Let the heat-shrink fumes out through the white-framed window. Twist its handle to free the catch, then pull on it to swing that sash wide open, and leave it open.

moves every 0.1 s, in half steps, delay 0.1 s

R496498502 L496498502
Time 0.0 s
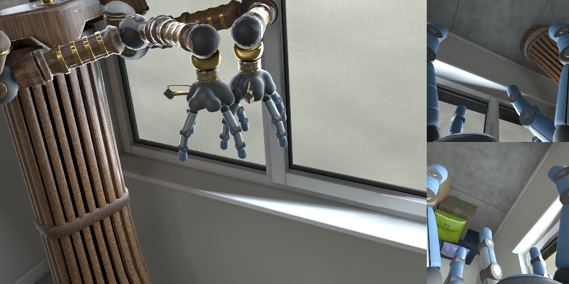C528 R482676590500600500577500564196t500390679i609500679m500609679r391500679e424620677 L510676601500600500423500437195t500610679i610500679m500390679r390500679e520618704

R490498497
R483498492 Lt500499500i499500500r501500500
R468496483 L496498498t500493500i494500500m500506500r506500500
R450494473 L499498494498500502500t500488500i488500500m500512500r512500500
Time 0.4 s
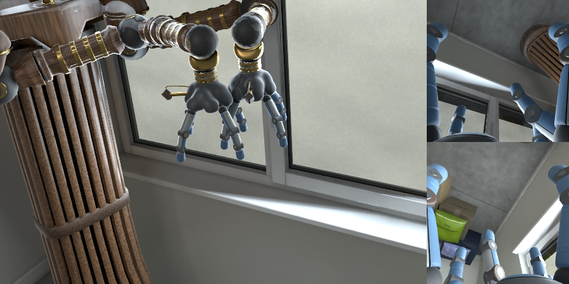C528 R480676589500600500577500564196t500390679i609500679m500609679r391500679e424620677 L510676601500600500423500437195t500610679i609500679m500390679r391500679e520618704

R431494461 L507496489491498505500t500488500i488500500m500512500r512500500
R416492452 L520494480487496509500t500491500i489500500m500511500r511500500
R405492444 L535490469481496514500t500494500i489500500m500511500r511500500
R399492440 L546488460472494519500t500495500i489500500m500511500r511500500
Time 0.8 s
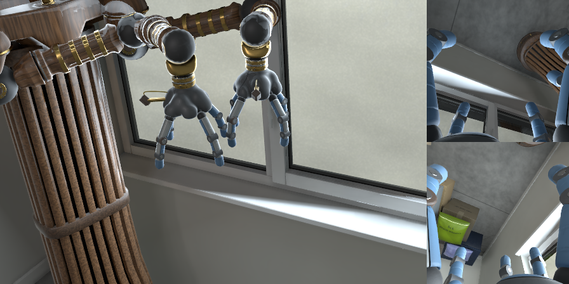C528 R465675580500600500577500564196t500390679i609500679m500609679r391500679e424618676 L513676597494600493424491436171t500595679i595500679m500405679r405500679e521620705

R396490438 L559486452464490523500t500495500i489500500m500511500r511500500
R394490435 L570482443455488526500t500493500i489500500m500511500r511500500
R398490438 L579478433445486531500t500492500i489500500m500511500r511500500
R401492442 L583478430438482534500t500491500i489500500m500511500r512500500
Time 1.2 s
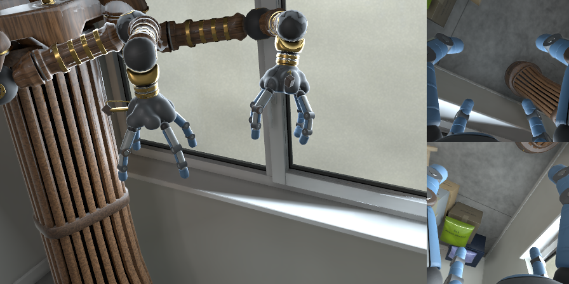C528 R443673566501600500577499564196t500390679i609500679m500609679r391500679e425615669 L527672584478591464433459438150t500588679i581500679m500418679r419500679e523632709

R409492447 L585486432432480536500t500491500i489500500m500511500r512500500
R418492452 L583494436426478533500t500491500i488500500m500512500r512500500
R432494459 L576504445427474531500t500491500i488500500m500512500r512500500e477644506
R445494468 L565510456431472529500t500491500i488500500m500512500r512500500e466644499
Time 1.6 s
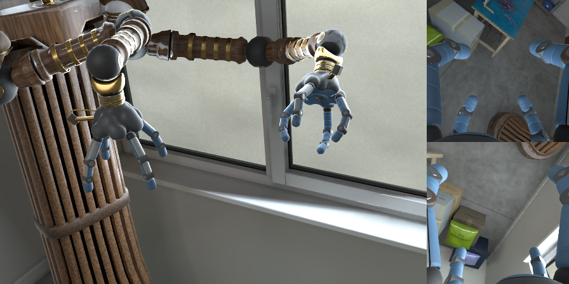C528 R425672554500600501577499564196t500390679i609500679m500609679r391500679e426611659 L546669568466554423457418462126t500577679i568500679m500432679r432500679e522657711

R452494475 L557514467435470526500t500491500i488500500m500512500r512500500e455644492
R462496480 L548514479437468524500t500489500i488500500m500512500r512500500
R469498485 L544512484440464522500t500488500i487500500m500513500r513500500
R477498490 L541510494444462523500t500488500i487500500m500513500r513500500
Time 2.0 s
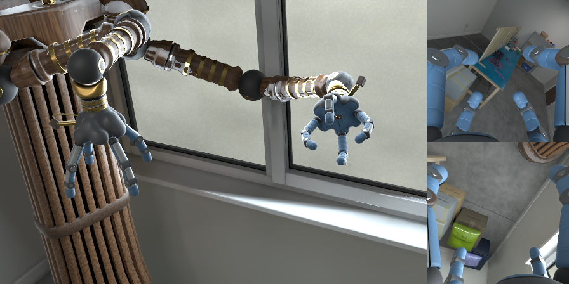C528 R416671549500600500577500564196t500390679i609500679m500609679r391500679e426610653 L560670561480506402480402498100t500565679i554500679m500446679r446500679e513687711

R483498492 L536506505446460523500t500488500i488500500m500513500r512500500
R488498497 L531504515448458523500t500488500i494500500m500506500r506500500
R492498499 L525502529451456523500t500487500i495500500m500505500r504500500
L522496540455452526500i498500500
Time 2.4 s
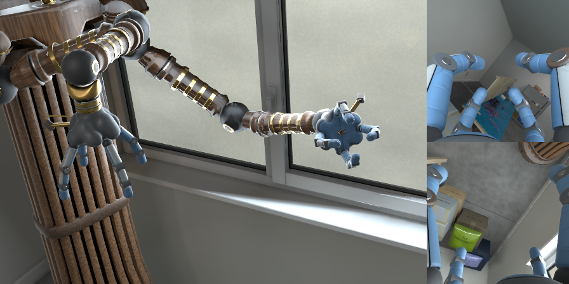C528 R414671547500600500577500564196t500390679i609500679m500609679r391500679e426609650 L570670563511468406492405532072t500550679i542500679m500458679r458500679e495714705

L517498548459454524500t500494498i487500496m500513496r513500496
L507504547472464519500t500497500i499500500m500501500r501500500
L502506544480472518500t500494498i493500497m500507497r507500497
L502500544482476516500t500487496i486500494m500513494r513500494
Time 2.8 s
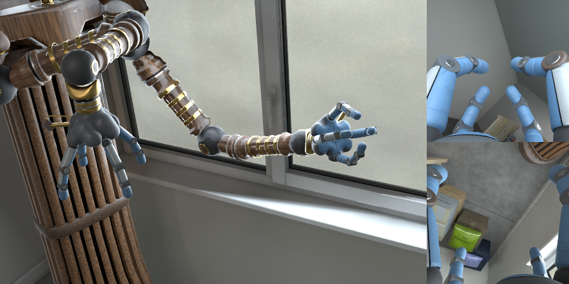C528 R413671547500600500577500564196t500390679i609500679m500609679r391500679e426610650 L576671573543452424494414551057t500542678i536500678m500465678r465500678e473731697

L500500542485476515500t500499501i504500501m500496501r496500501
L498500542486476515500t500503502
L492504541491480513500
L490504543493482511500
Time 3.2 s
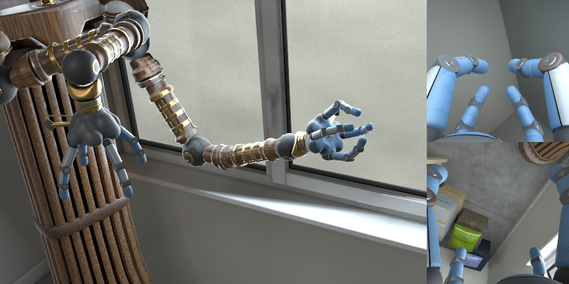C528 R414671547500600500577500564196t500390679i609500679m500609679r391500679e426610651 L577673582561451437495419558055t500538679i537500678m500463678r463500678e459738691

L492500545493484511500
L492502543493484513500
L494502546493484513500
L491504547493484511500
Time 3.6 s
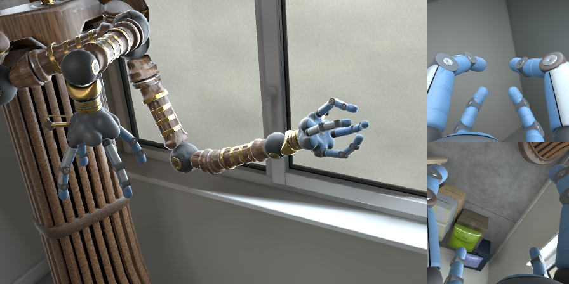C528 R414671547500600500577500564196t500390679i609500679m500609679r391500679e426610651 L577674591571454446496421561059t500540679i540500679m500461679r461500679e448741688

L489504551493482513500
L487506553495482514500
L487504555495482514500e454502479
L488504557493482513500e458502480
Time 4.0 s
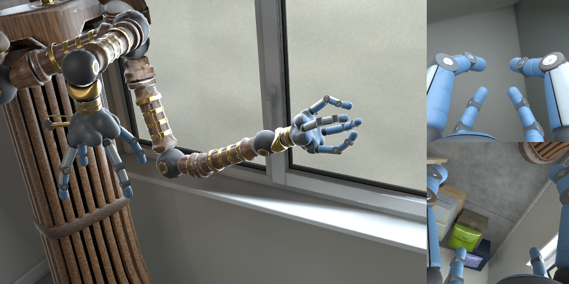C528 R414671547500600500577500564196t500390679i609500679m500609679r391500679e426610651 L575677604582461458496423564059t500540679i540500679m500461679r461500679e435743684

L488506559493482513500e454498475
L484510557493482511500e454498475
L484510559493482511500e458498478
L480514562491480513500e458500482
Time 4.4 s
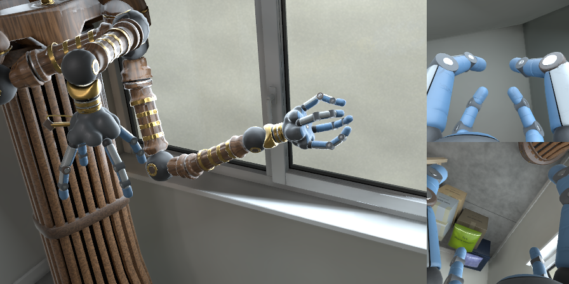C528 R414671547500600500577500564196t500390679i609500679m500609679r391500679e426610651 L573681617590467470495426567059t500540679i540500679m500461679r461500679e426745683

L475520572488476517500e455500492
L470526581488472519500e457502504
L461532595488468519500e462508520
L449540610488464523500e468514537
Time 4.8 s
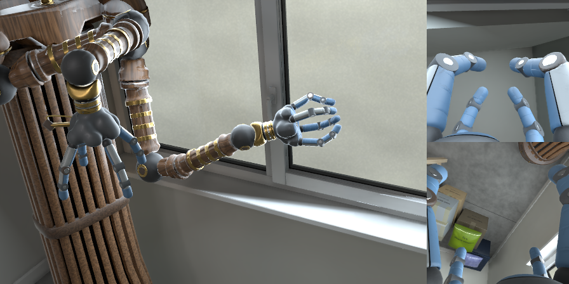C528 R414671547500600500577500564196t500390679i609500679m500609679r391500679e426609650 L569687634597478489492430571059t500540679i540500679m500461679r461500679e417746685

L441542615488460525500e477516548
L434540616487458527500e487512547
L432540616485458529500e494508540
L429538614485458529500e499506528
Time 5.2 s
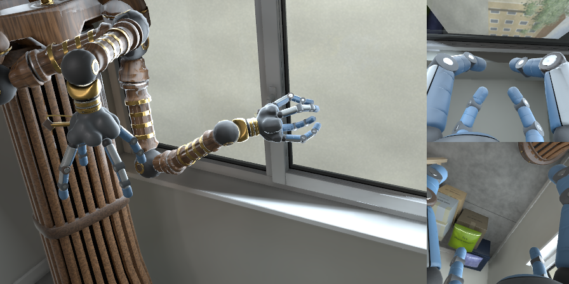C528 R414671547500600500577500564196t500390679i609500679m500609679r391500679e426610651 L556697660598497518484434574059t500540679i540500679m500461679r461500679e413751700

L427538613485458531500e497502510
L427540613485458535500e491498489
L429540610485458535500e481496468
L434540604485460533500e469494449
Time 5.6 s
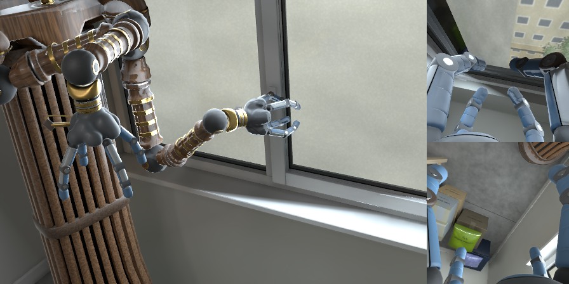C528 R414671547500600500577500564196t500390679i609500679m500609679r391500679e426610650 L542707686587521544477438575059t500540679i540500679m500461679r461500679e417752711

L441538593485466529500e462492434
L450536580485470527500e464492432
L459530566488474521500e474490437
L469524553490480515500e483490448
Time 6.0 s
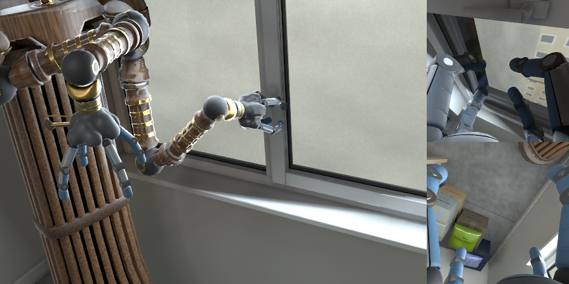C528 R414671547500600500577500564196t500390679i609500679m500609679r391500679e426610650 L531715705569543558472441576059t500540679i540500679m500461679r461500679e413751705

L478518538493486511500e488492459
L486510525495492508500
L491504513498494504500
hold
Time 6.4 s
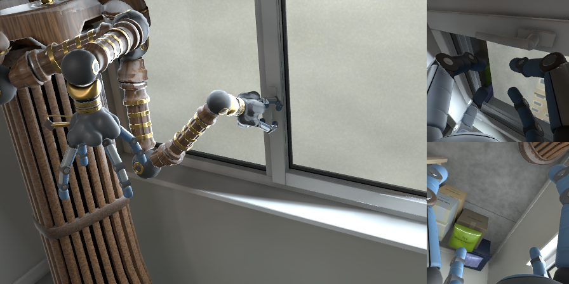C528 R414671547500600500577500564196t500390679i609500679m500609679r391500679e426610650 L527719712560551562470443576059t500540679i540500679m500461679r461500679e411750699

L494500501
hold
hold
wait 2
R492498501 L492498503
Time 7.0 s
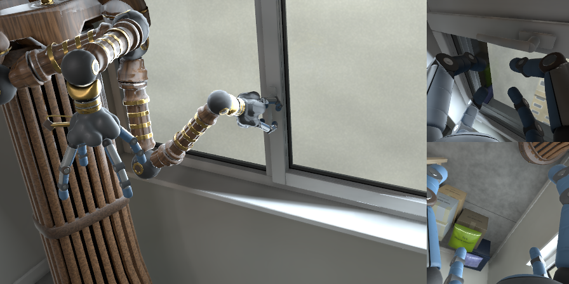C528 R414671547500600500577500564196t500390679i609500679m500609679r391500679e426610650 L527719712560551562469443576059t500540679i540500679m500461679r461500679e410750698

hold
hold
L494498499
hold
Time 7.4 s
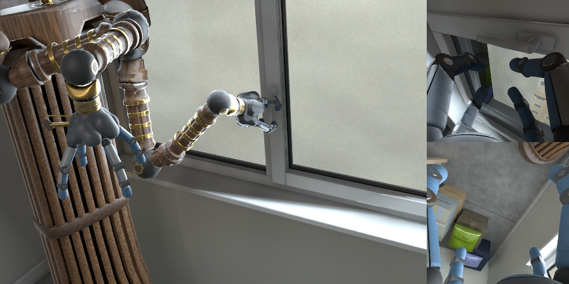C528 R413671547500600500577500564196t500390679i609500679m500609679r391500679e426609650 L527719713560551562469443576059t500540679i540500679m500461679r461500679e411750698

hold
L492500503495498506500
L489500509491494511500
L484500517485490515500
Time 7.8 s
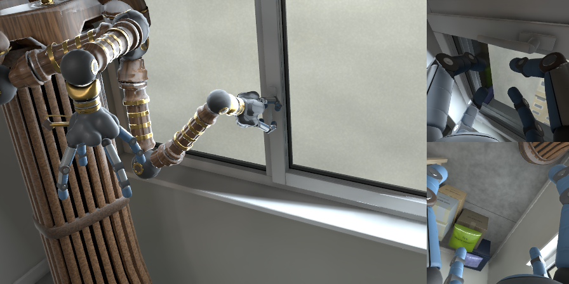C528 R413671547500600500577500564196t500390679i609500679m500609679r391500679e426610650 L526719713558553562470443577059t500540679i540500679m500461679r461500679e410750696

L482502520480486518500
L483508530478486520500
R496498502 L488516541480486520500
L498524546482488516500
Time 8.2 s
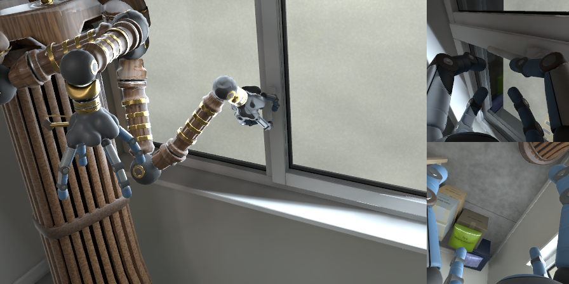C528 R413671547500600500577500564196t500390679i609500679m500609679r391500679e426610650 L523721717544568558470450582059t500540679i540500679m500461679r461500679e414742674

L508528545487492511500t500499500i499500500m500501500r501500500
L512526541493496505500t500495500i495500500m500505500r505500500e527492491
L513522533
L510516523t500495500i495500500m500505500r505500500
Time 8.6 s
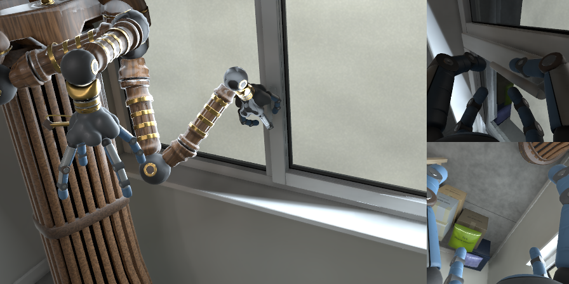C528 R413671548500600500577500564196t500390679i609500679m500609679r391500679e426609651 L525727727534578553469456584057t500538679i539500679m500462679r461500679e423738667

L506512517t500495500i495500500m500505500r505500500
L505510513t500495500i495500500m500505500r505500500
L501506510t500495500i495500500m500505500r505500500
L499502506t500495500i495500500m500505500r505500500
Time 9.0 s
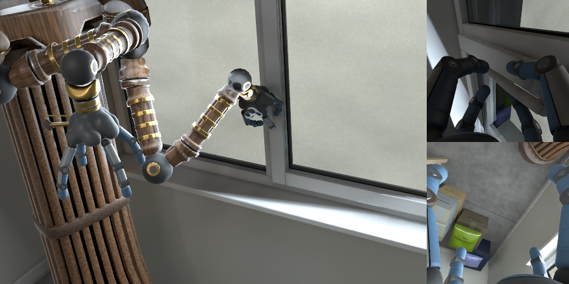C528 R413671547500600500577500564196t500390679i609500679m500609679r391500679e426609650 L527731731534578553469456584044t500532679i533500679m500468679r468500679e424739670

L498498502500500500500t500495500i495500500m500505500r505500500
Lt500495500i495500500m500505500r505500500
Lt500495500i495500500m500505500r505500500
Lt500495500i495500500m500505500r505500500
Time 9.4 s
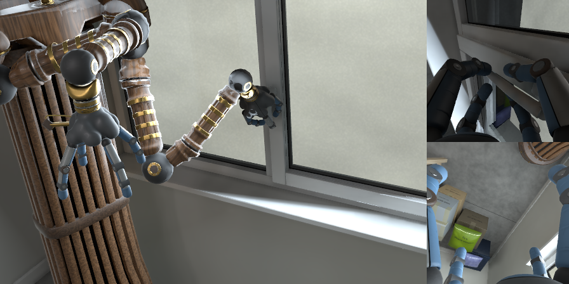C528 R413671547500600500577500564196t500390679i609500679m500609679r391500679e426609650 L528731732534578553469456584033t500526679i527500679m500473679r473500679e425739670

Lt500495500i494500500m500506500r505500500
Lt500495500i494500500m500506500r506500500
Lt500495500i494500500m500506500r501500500
Lt500495500i494500500m500506500r500500499
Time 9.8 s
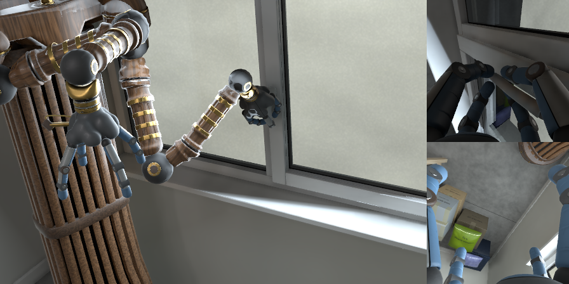C528 R413671547500600500577500564196t500390679i609500679m500609679r391500679e426609650 L528731732534578553469456584021t500520679i521500679m500479679r477500680e425739670

Lt500499499i494500499m500501499
Lt500500499i494500499
L498498500498500498500i494500500
L500498498497500494500t500497498i497500498m500505498r504500498
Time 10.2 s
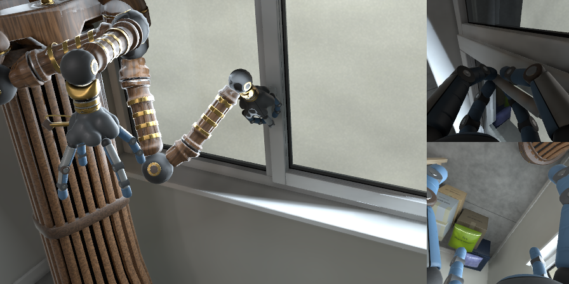C528 R413671547500600500577500564196t500390679i609500679m500609679r391500679e426609650 L528731731534578553469456584018t500518679i515500679m500481680r476500679e425739670

L505496494491500485500t500487494i484500490m500518491r517500491
L511498493486500477500t500478487i471499479m500530481r529500482
L517496490483500472500t500471482i461498470m500534475r535500476e473506505
L523494486481502468500t500471481i460496469m500531477r534501477e469506505
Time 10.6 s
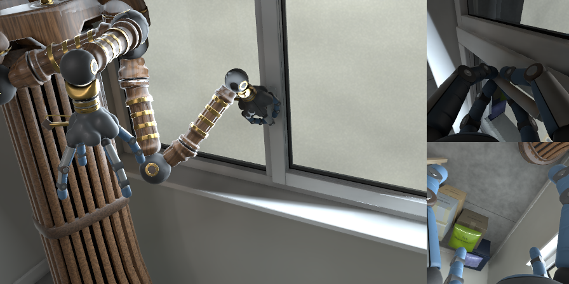C528 R413671548500600500577500564196t500390679i609500679m500609679r391500679e426609650 L528731731539578550465462586013t500518679i516502680m500486677r479500678e422741672

L526490484481502464500t500472481r533502477e461508508
L526488484482502462500i461496470m500530478e455506508
L524484484480502462500r532503478
L521482486480502462500i460495468
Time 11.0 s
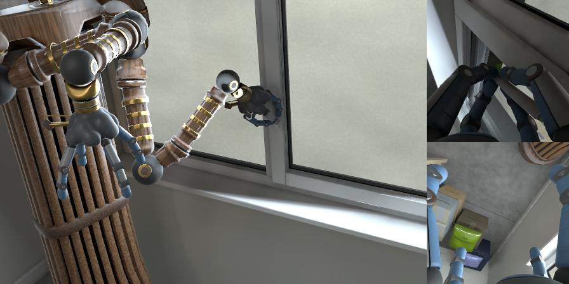C528 R413671547500600500577500564196t500390679i609500679m500609679r391500679e426610650 L533730728557573538458486590011t500518679i515503679m500487677r481499678e415741672

L519480486482502462500
L519478488484500462500
L517476488482500462500
L515474489482500462500i461495469m502529479r532504478
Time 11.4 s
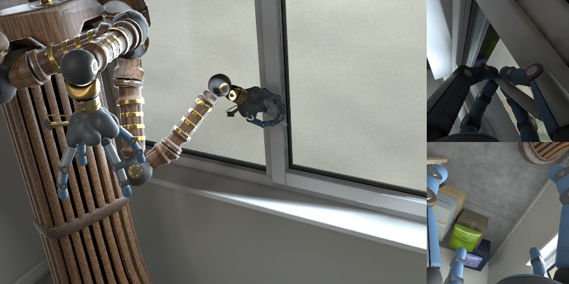C528 R413671548500600500577500564196t500390679i609500679m500609679r391500679e426610650 L537728726572563528458508590011t500518679i515503679m500487677r480500678e405740670

L515472491482500462500
L513472491482500462500
L511470491482498462500
L511468493482498462500
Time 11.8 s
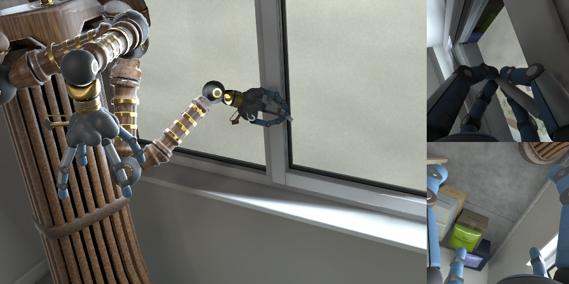C528 R413671547500600500577500564196t500390679i609500679m500609679r391500679e426610650 L541724723587545518464535587011t500518679i515503679m500488676r480500678e396738668

L509468495482498462500
L507466495482498462500
L504466496484498462500t501471481m503528480r532505479
L502466498483498464500
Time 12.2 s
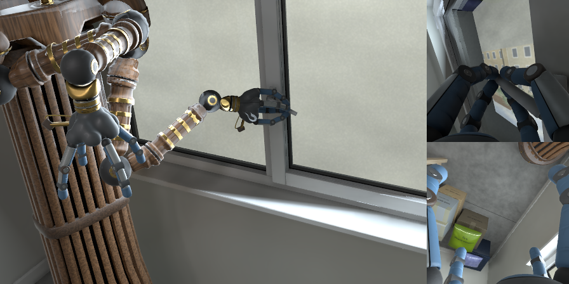C528 R413671547500600500577500564196t500390679i609500679m500609679r391500679e426610650 L543719722596525513475555580011t500519679i515503679m500488676r480501678e388736668

L500468500485498468500
L500472502487498473500
L498474502492498479500t501470480i461494469r532505478
L498478502495496485500
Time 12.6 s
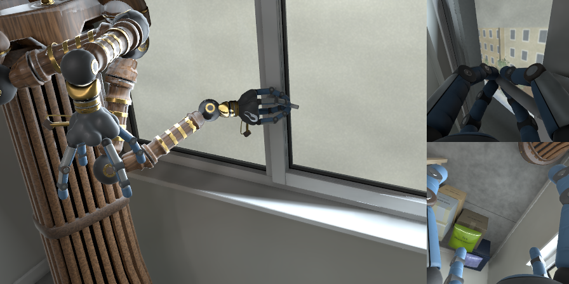C528 R413671547500600500577500564196t500390679i609500679m500609679r391500679e426610650 L544714721599506511488568572011t500519680i514503679m500488676r480501678e381738673

hold
Lt501470480m504527481
hold
hold
L496484500t501472481i464494472m504524484r528506481
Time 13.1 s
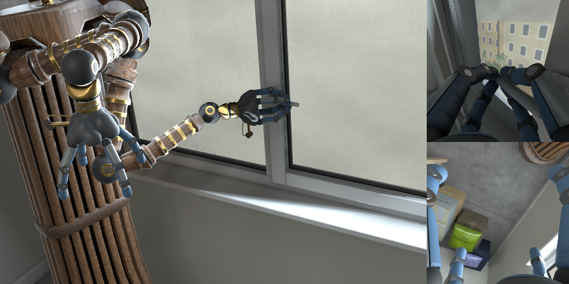C528 R413671547500600500577500564196t500390679i609500679m500609679r391500679e426610650 L544713721599502511491571570011t500519680i514503679m500488676r480501678e380738675

L493486493502496498500t501476485i469493477m504518489r523507486
L488486483502494498500t501478487i472493481m505514492r519507489
L482488474502492498500t501480488i475493483m505511494r516507491
L478488462500492498500t501481489i477493485m505508496r514507492
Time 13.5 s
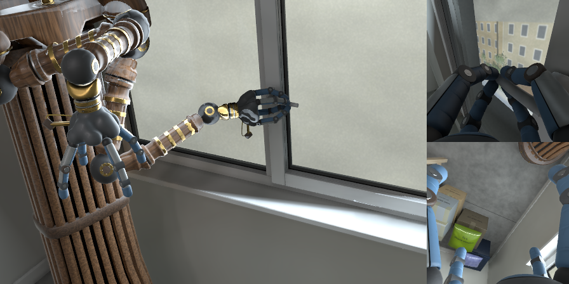C528 R414671548500600500577500564196t500390679i609500679m500609679r391500679e426610650 L543713719599503513489570571012t500519680i514502678m500488676r480502678e379736672

L472484453500490498500t501482490i479494487m504507497r513507493
L469484443500490498500t501482490i481495488m503504498r512505493
L468486437500490496500t501482490m501503499r512505494
L467486426500490496500t501482490i482495489m501502499r511504494
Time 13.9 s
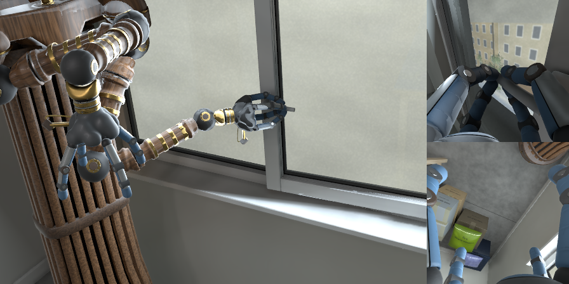C528 R413671547500600500577500564196t500390679i609500679m500609679r391500679e426610650 L538713709598504519484569570012t500520680i513502678m502489676r479503679e373726660

L466486418500490496500t501482490
L467486410500490496500t501483490i483496490m500502499
L467486404500488498500
L469486403500488498500t501483491i484497491m500502499r510504495
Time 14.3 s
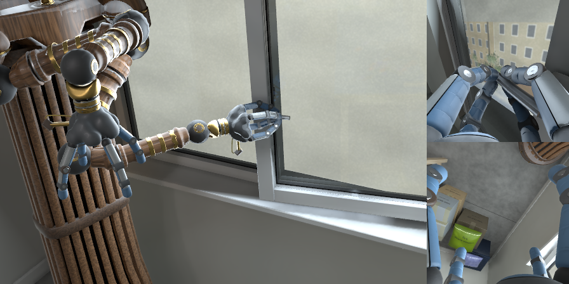C528 R413671548500600500577500564196t500390679i609500679m500609679r391500679e426610650 L531713691596503526479569569012t500520680i513501677m502488677r479503678e363710647

L474486401500488496500t501483491i485498491r510503495
L477486403500488496500t501483491i486498492m498508495r509503496
L479486404500490498500t501483491m499510494r509502496e500432462
L483486404500490498500t501483491m498508495
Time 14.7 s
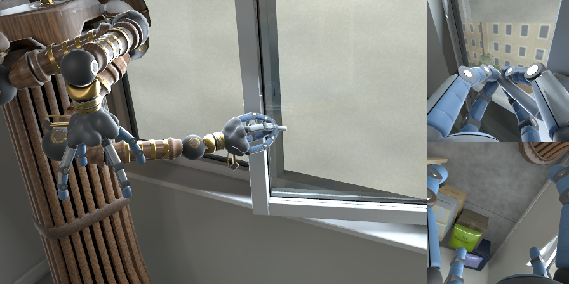C528 R413671547500600500577500564196t500390679i609500679m500609679r391500679e426610651 L526713669594503535473570566012t500521680i513501678m501489676r479503678e359690635

L487488402500490498500t501483490i487498492m500506496
L492488401500490498500
L494488401500490498500t500485492i487499493m500507495r514497492
L498488401500490498500
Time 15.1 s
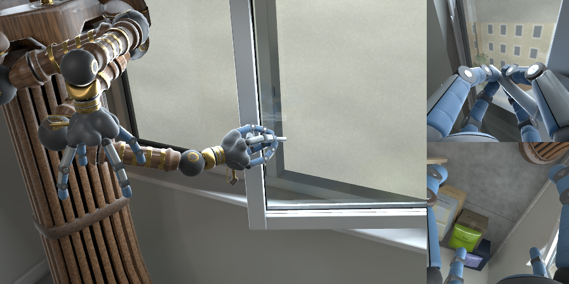C528 R413671547500600500577500564196t500390679i609500679m500609679r391500679e426609651 L524713648590503543467570564011t500522681i512501677m500491675r480503679e361677628

L500490401502490498500
L504490402502490498500m501506497r511500494
L508490402500490498500r509503495
L510490402500492498500r508504496
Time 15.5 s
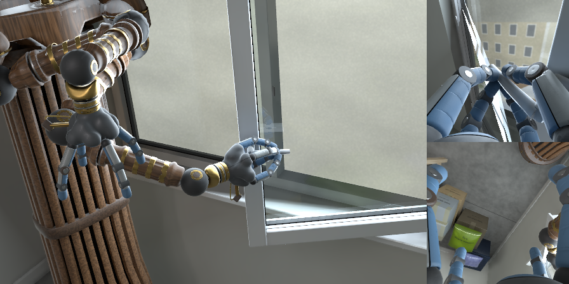C528 R413671547500600500577500564196t500390679i609500679m500609679r391500679e426609651 L525713626586503551462570561011t500522681i512502678m499492674r482499677e370669621

L513490405502492500500
L517490409502492500500t500483492i487497493r508505496
L519492413500492498500
L518492421500492498500
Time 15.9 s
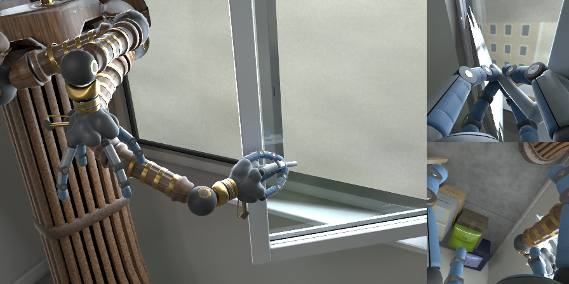C528 R413671547500600500577500564196t500390679i609500679m500609679r391500679e426609651 L528712606582503557457570557011t500523681i512501678m499492674r482500677e386666615

L519492430502494500500i488497492r508506496
L518492439502494500500
L517492447500496498500
L514492457500498498500t500483491r507507496
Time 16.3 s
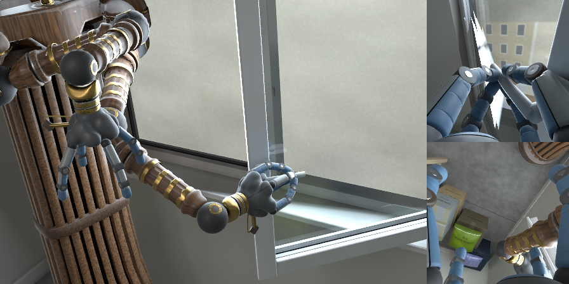C528 R413671547500600500577500564196t500390679i609500679m500609679r391500679e426609651 L533712590578503563454570554011t500523682i511501677m499492674r482500677e404667613

L514498463500498500500t500487494i491498495m501504498r505504497
L511498473502498500500t500495498i497499498m500501499r502502499
L508496481t500501500i501500500m500499500r499500500
L505496488500500500500t500501500i501500500m500499500
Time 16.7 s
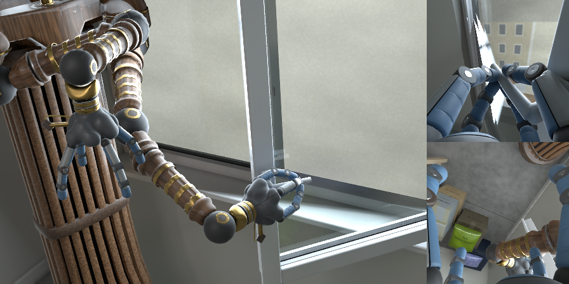C528 R413671547500600500577500564196t500390679i609500679m500609679r391500679e426609651 L535712582576502565452570553012t500523682i512501677m498492674r482500677e420670613

L502498496t500501499i502500500m501498500r498500500
L500500502500500500500t500501499i502500500m501497500r497500500
Lt500504498i508500500m501492501r493500500
Lt500508497i517500500m501484503r487500501
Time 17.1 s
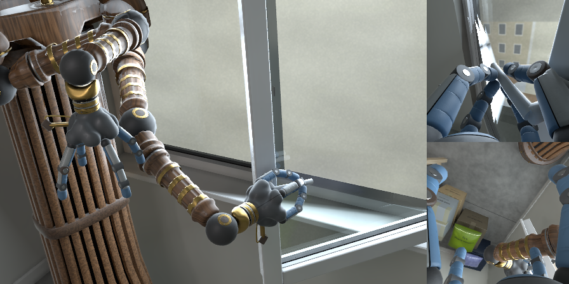C528 R413671547500600500577500564196t500390679i609500679m500609679r391500679e426609651 L536712580576502565452570553018t500527682i515500678m499489674r480500677e425671614

L498500504t500510498i521500501m501478504r483500502
Lt500509498i518500501m501479503r484500501
Lt500505500r491500501
Lt500502500m500492501r498500500
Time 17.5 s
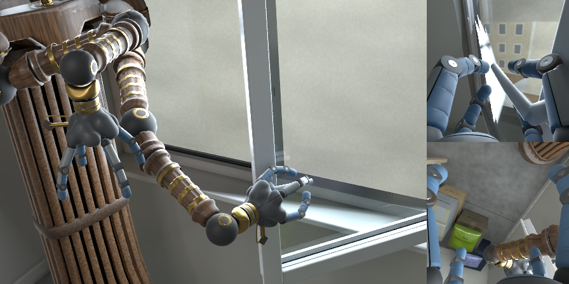C528 R413671547500600500577500564196t500390679i609500679m500609679r391500679e426609651 L536712580576502565452570553050t500537679i535501678m500468678r463500678e426671614

hold
L490496501i501499501
L482496496
L471496491
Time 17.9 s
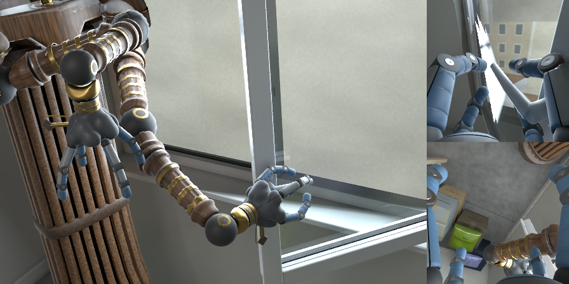C528 R413671547500600500577500564196t500390679i609500679m500609679r391500679e426609651 L535712580576502565452570553056t500538679i538500679m500463678r462500679e425671614

L457496486
L440496478
L428496475500502498500
L420496476500510498500e446494495
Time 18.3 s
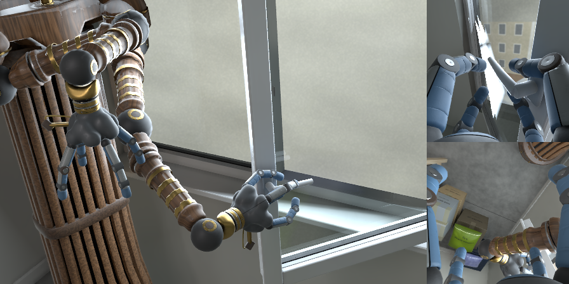C528 R413671547500600500577500564196t500390679i609500679m500609679r391500679e426609651 L525712575576502565453570553056t500538679i538500679m500463679r463500679e422671614

L411498481502520498500e398482492
L406500493502524498500e375474500
L407506505502526498500e370480511
L417510522502528498500e369482521
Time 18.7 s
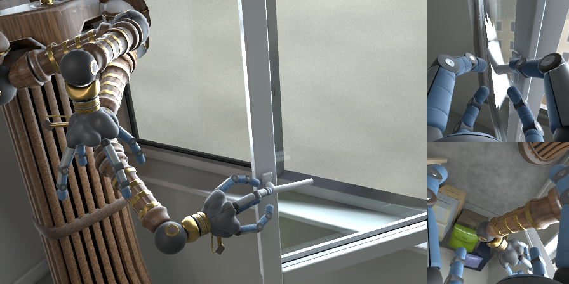C528 R413671547500600500577500564196t500390679i609500679m500609679r391500679e426609651 L507713571585500552462570561056t500538679i538500679m500463679r463500679e399667613

L430514539502528498500e372486532
L442518555502528498500
L453520570502530498500
L466520581502532498500
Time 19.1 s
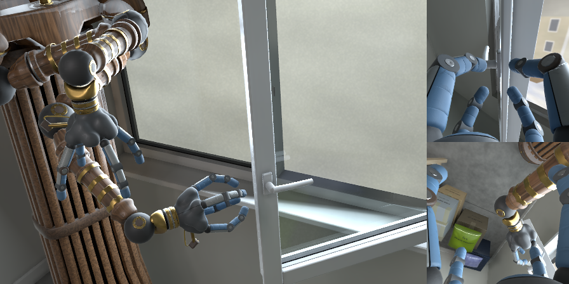C528 R413671547500600500577500564196t500390679i609500679m500609679r391500679e426609651 L492716579595498532478569569056t500538679i538500679m500463679r463500679e368664621

L477518590502532498500
L489520593502532498500
L501520595502532498500
L515520592502532498500
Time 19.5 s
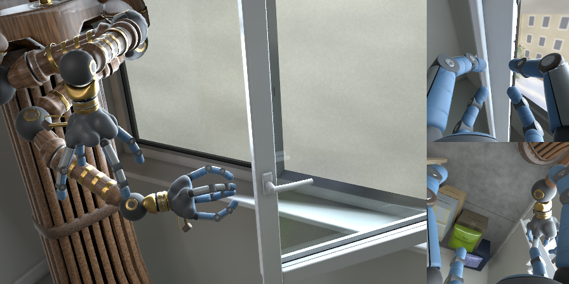C528 R412671547500600500577500564196t500390679i609500679m500609679r391500679e426609651 L488721597600496507498568573056t500538679i538500679m500463679r463500679e342672639

L528518587502530498500
L543516577502528498500
L552512559502524498500
L556508542502520500500
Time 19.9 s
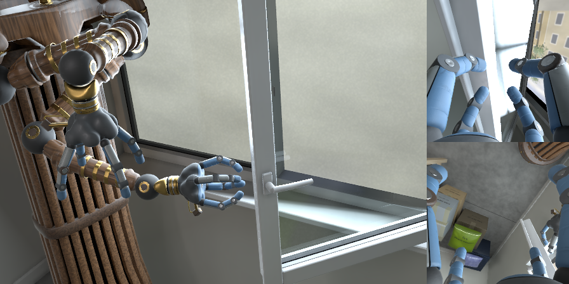C528 R413671547500600500577500564196t500390679i609500679m500609679r391500679e426610650 L496725613599494484516566573056t500538679i538500679m500463679r463500679e334696662

L552506525502516500500
L545502512502512500500
L536500505500510500500
L524498502500508500500
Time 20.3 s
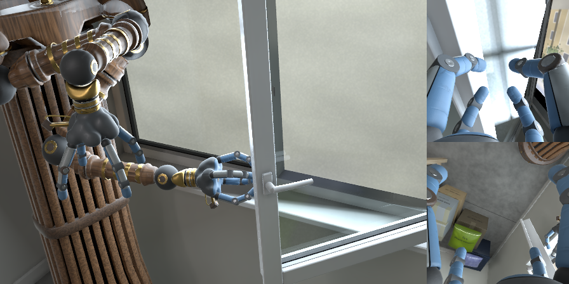C528 R413671547500600500577500564196t500390679i609500679m500609679r391500679e426610650 L507726617596495473524566572056t500538679i538500679m500463679r463500679e342716675

L512498503
L504498502
hold
hold
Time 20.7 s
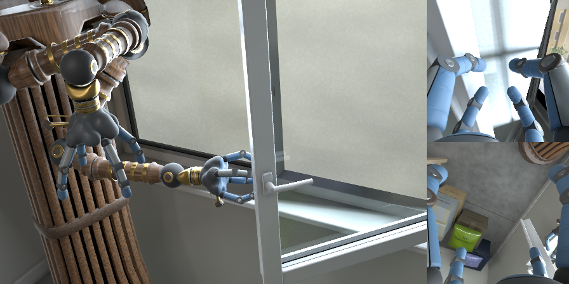C528 R413671547500600500577500564196t500390679i609500679m500609679r391500679e426610650 L510726617595495470526566571056t500538679i538500679m500463679r463500679e346721678

hold
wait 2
L502498502
hold
hold
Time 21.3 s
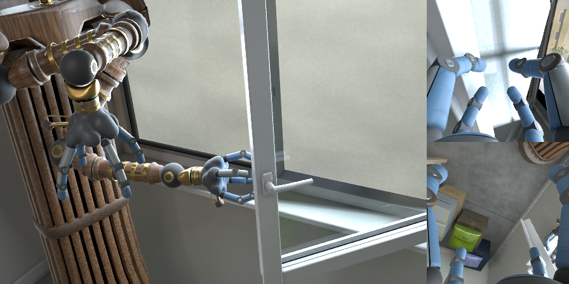C528 R413671547500600500577500564196t500390679i609500679m500609679r391500679e426610650 L510726617595495470526566571056t500538679i538500679m500463679r463500679e346721678

hold
L498500500
L498500496
L501498490
L502498484
L502498478
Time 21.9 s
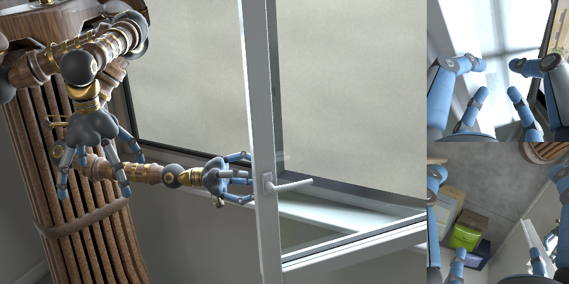C528 R413671547500600500577500564196t500390679i609500679m500609679r391500679e426610650 L510726616595495470526566571056t500538679i538500679m500463679r463500679e347721677

L505498470
L508498463
L508498457m502498501
L509498451
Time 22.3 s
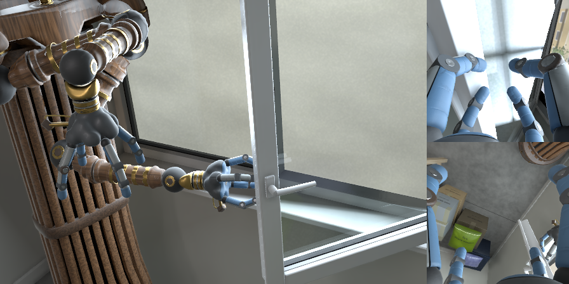C528 R413671547500600500577500564196t500390679i609500679m500609679r391500679e426610650 L512726610595494470526566571055t500538679i538500679m499464678r463500679e349719672

L511498447m502498501
L514498441
L518498437500500500500m501497501
L521498434m501497501
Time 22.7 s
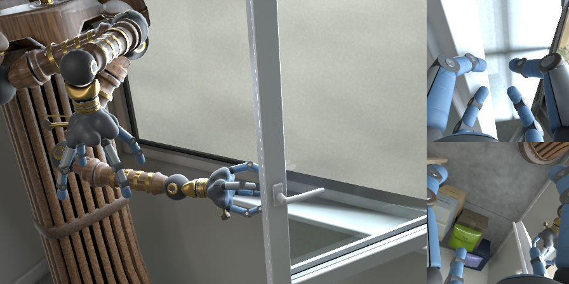C528 R413671547500600500577500564196t500390679i609500679m500609679r391500679e426610650 L515726597595494471526566571055t500538679i538500679m500463679r463500679e353716661

L521498432
L523500432
L525498434500500502500
L526498436
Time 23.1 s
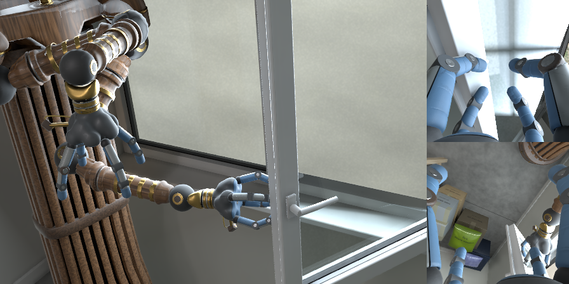C528 R413671547500600500577500564196t500390679i609500679m500609679r391500679e426610651 L520726582596494471525566571057t500538679i538500679m500462679r463500679e361710649

L526498436m500499500
L528498440
L528496444502500500500m501500500
L527498450m500501500
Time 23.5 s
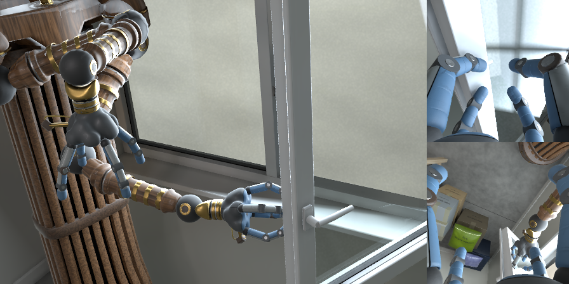C528 R413671547500600500577500564196t500390679i609500679m500609679r391500679e426609651 L527726567596495472524566571057t500538679i538500679m500461679r463500679e371704638

L525498452
L524498458
L522496460
L522498464
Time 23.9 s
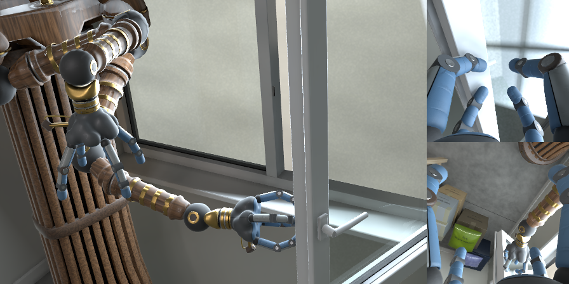C528 R413671547500600500577500564196t500390679i609500679m500609679r391500679e426609651 L533726556596495472524565572056t500538679i538500679m500462679r463500679e381699631

L519500468
L519498472
L517496472500500502500
L514498475
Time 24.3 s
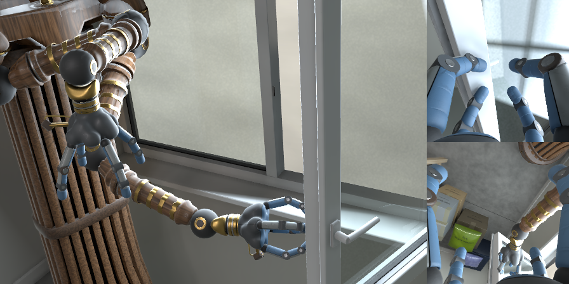C528 R413671547500600500577500564196t500390679i609500679m500609679r391500679e426609651 L538726548596495472524565572056t500538679i538500679m500463679r463500679e389696626

L514498479
L512498485
L509496487
L507498491
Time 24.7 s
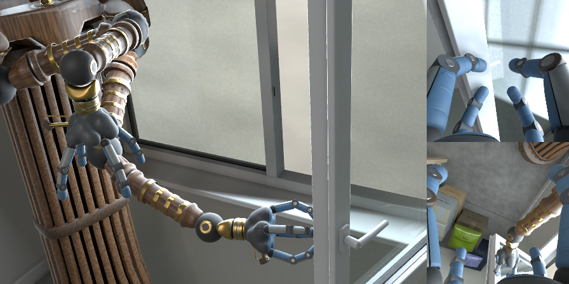C528 R413671547500600500577500564196t500390679i609500679m500609679r391500679e426609651 L541726543596496473523565572056t500538679i538500679m500463679r463500679e395693624

L505498494
L502498498
L502498500
hold
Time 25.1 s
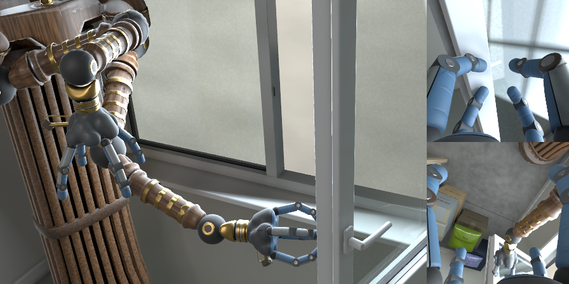C528 R413671547500600500577500564196t500390679i609500679m500609679r391500679e426609651 L543726541596496473523565572056t500538679i538500679m500463679r463500679e398693623

L500498502
hold
hold
L489498507
L477498514i500501500
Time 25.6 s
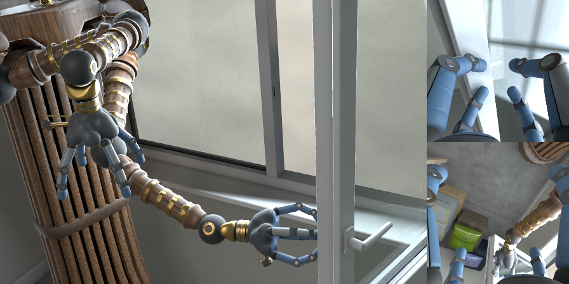C528 R413671547500600500577500564196t500390679i609500679m500609679r391500679e426609651 L543726541596496472523565572056t500538679i538500679m500463679r463500679e399693623

L460500522
L443500529
L430498533
L426498537
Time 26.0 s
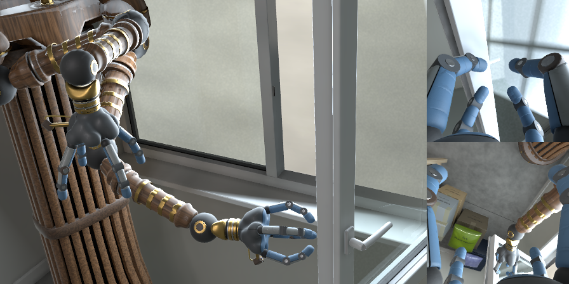C528 R413671547500600500577500564196t500390679i609500679m500609679r391500679e426609651 L537727544596496472523565572056t500538679i538500679m500463679r463500679e389694625

L432500536i500499500
L441502532
L457502524
L474500516
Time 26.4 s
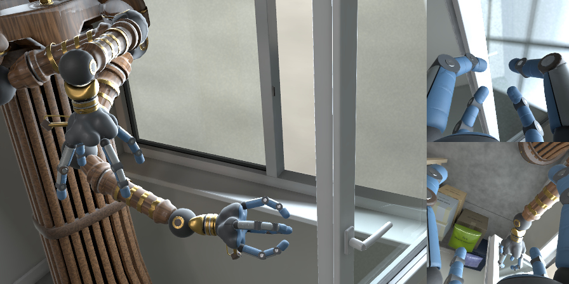C528 R413671547500600500577500564196t500390679i609500679m500609679r391500679e426609651 L520727552596496472524565572056t500538679i538500679m500463679r463500679e373695631

L489498509
hold
hold
hold
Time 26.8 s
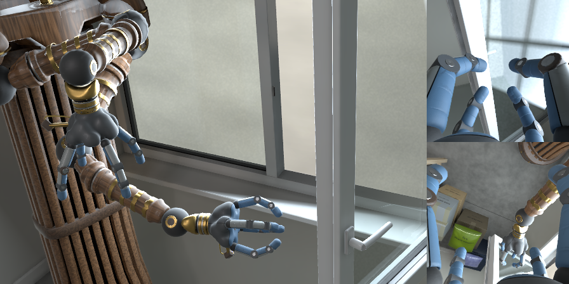C528 R413671547500600500577500564196t500390679i609500679m500609679r391500679e426609651 L517727553596496472523565572056t500538679i538500679m500463679r463500679e370695633

hold
hold
hold
hold
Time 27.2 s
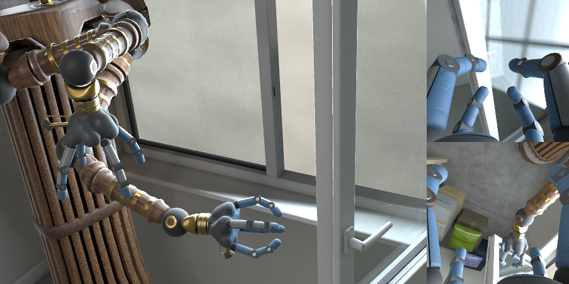C528 R413671547500600500577500564196t500390679i609500679m500609679r391500679e426609651 L517727553596496472523565572056t500538679i538500679m500463679r463500679e370695633

hold
hold
hold
hold
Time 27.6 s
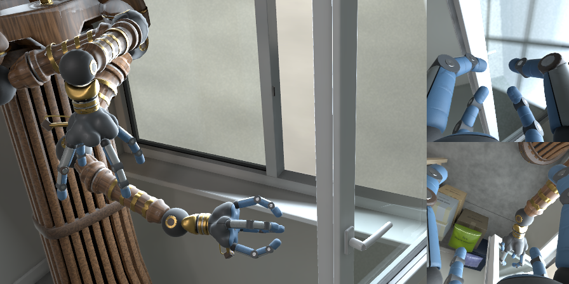C528 R413671547500600500577500564196t500390679i609500679m500609679r391500679e426609651 L517727553596496472523565572056t500538679i538500679m500463679r463500679e370695632

done
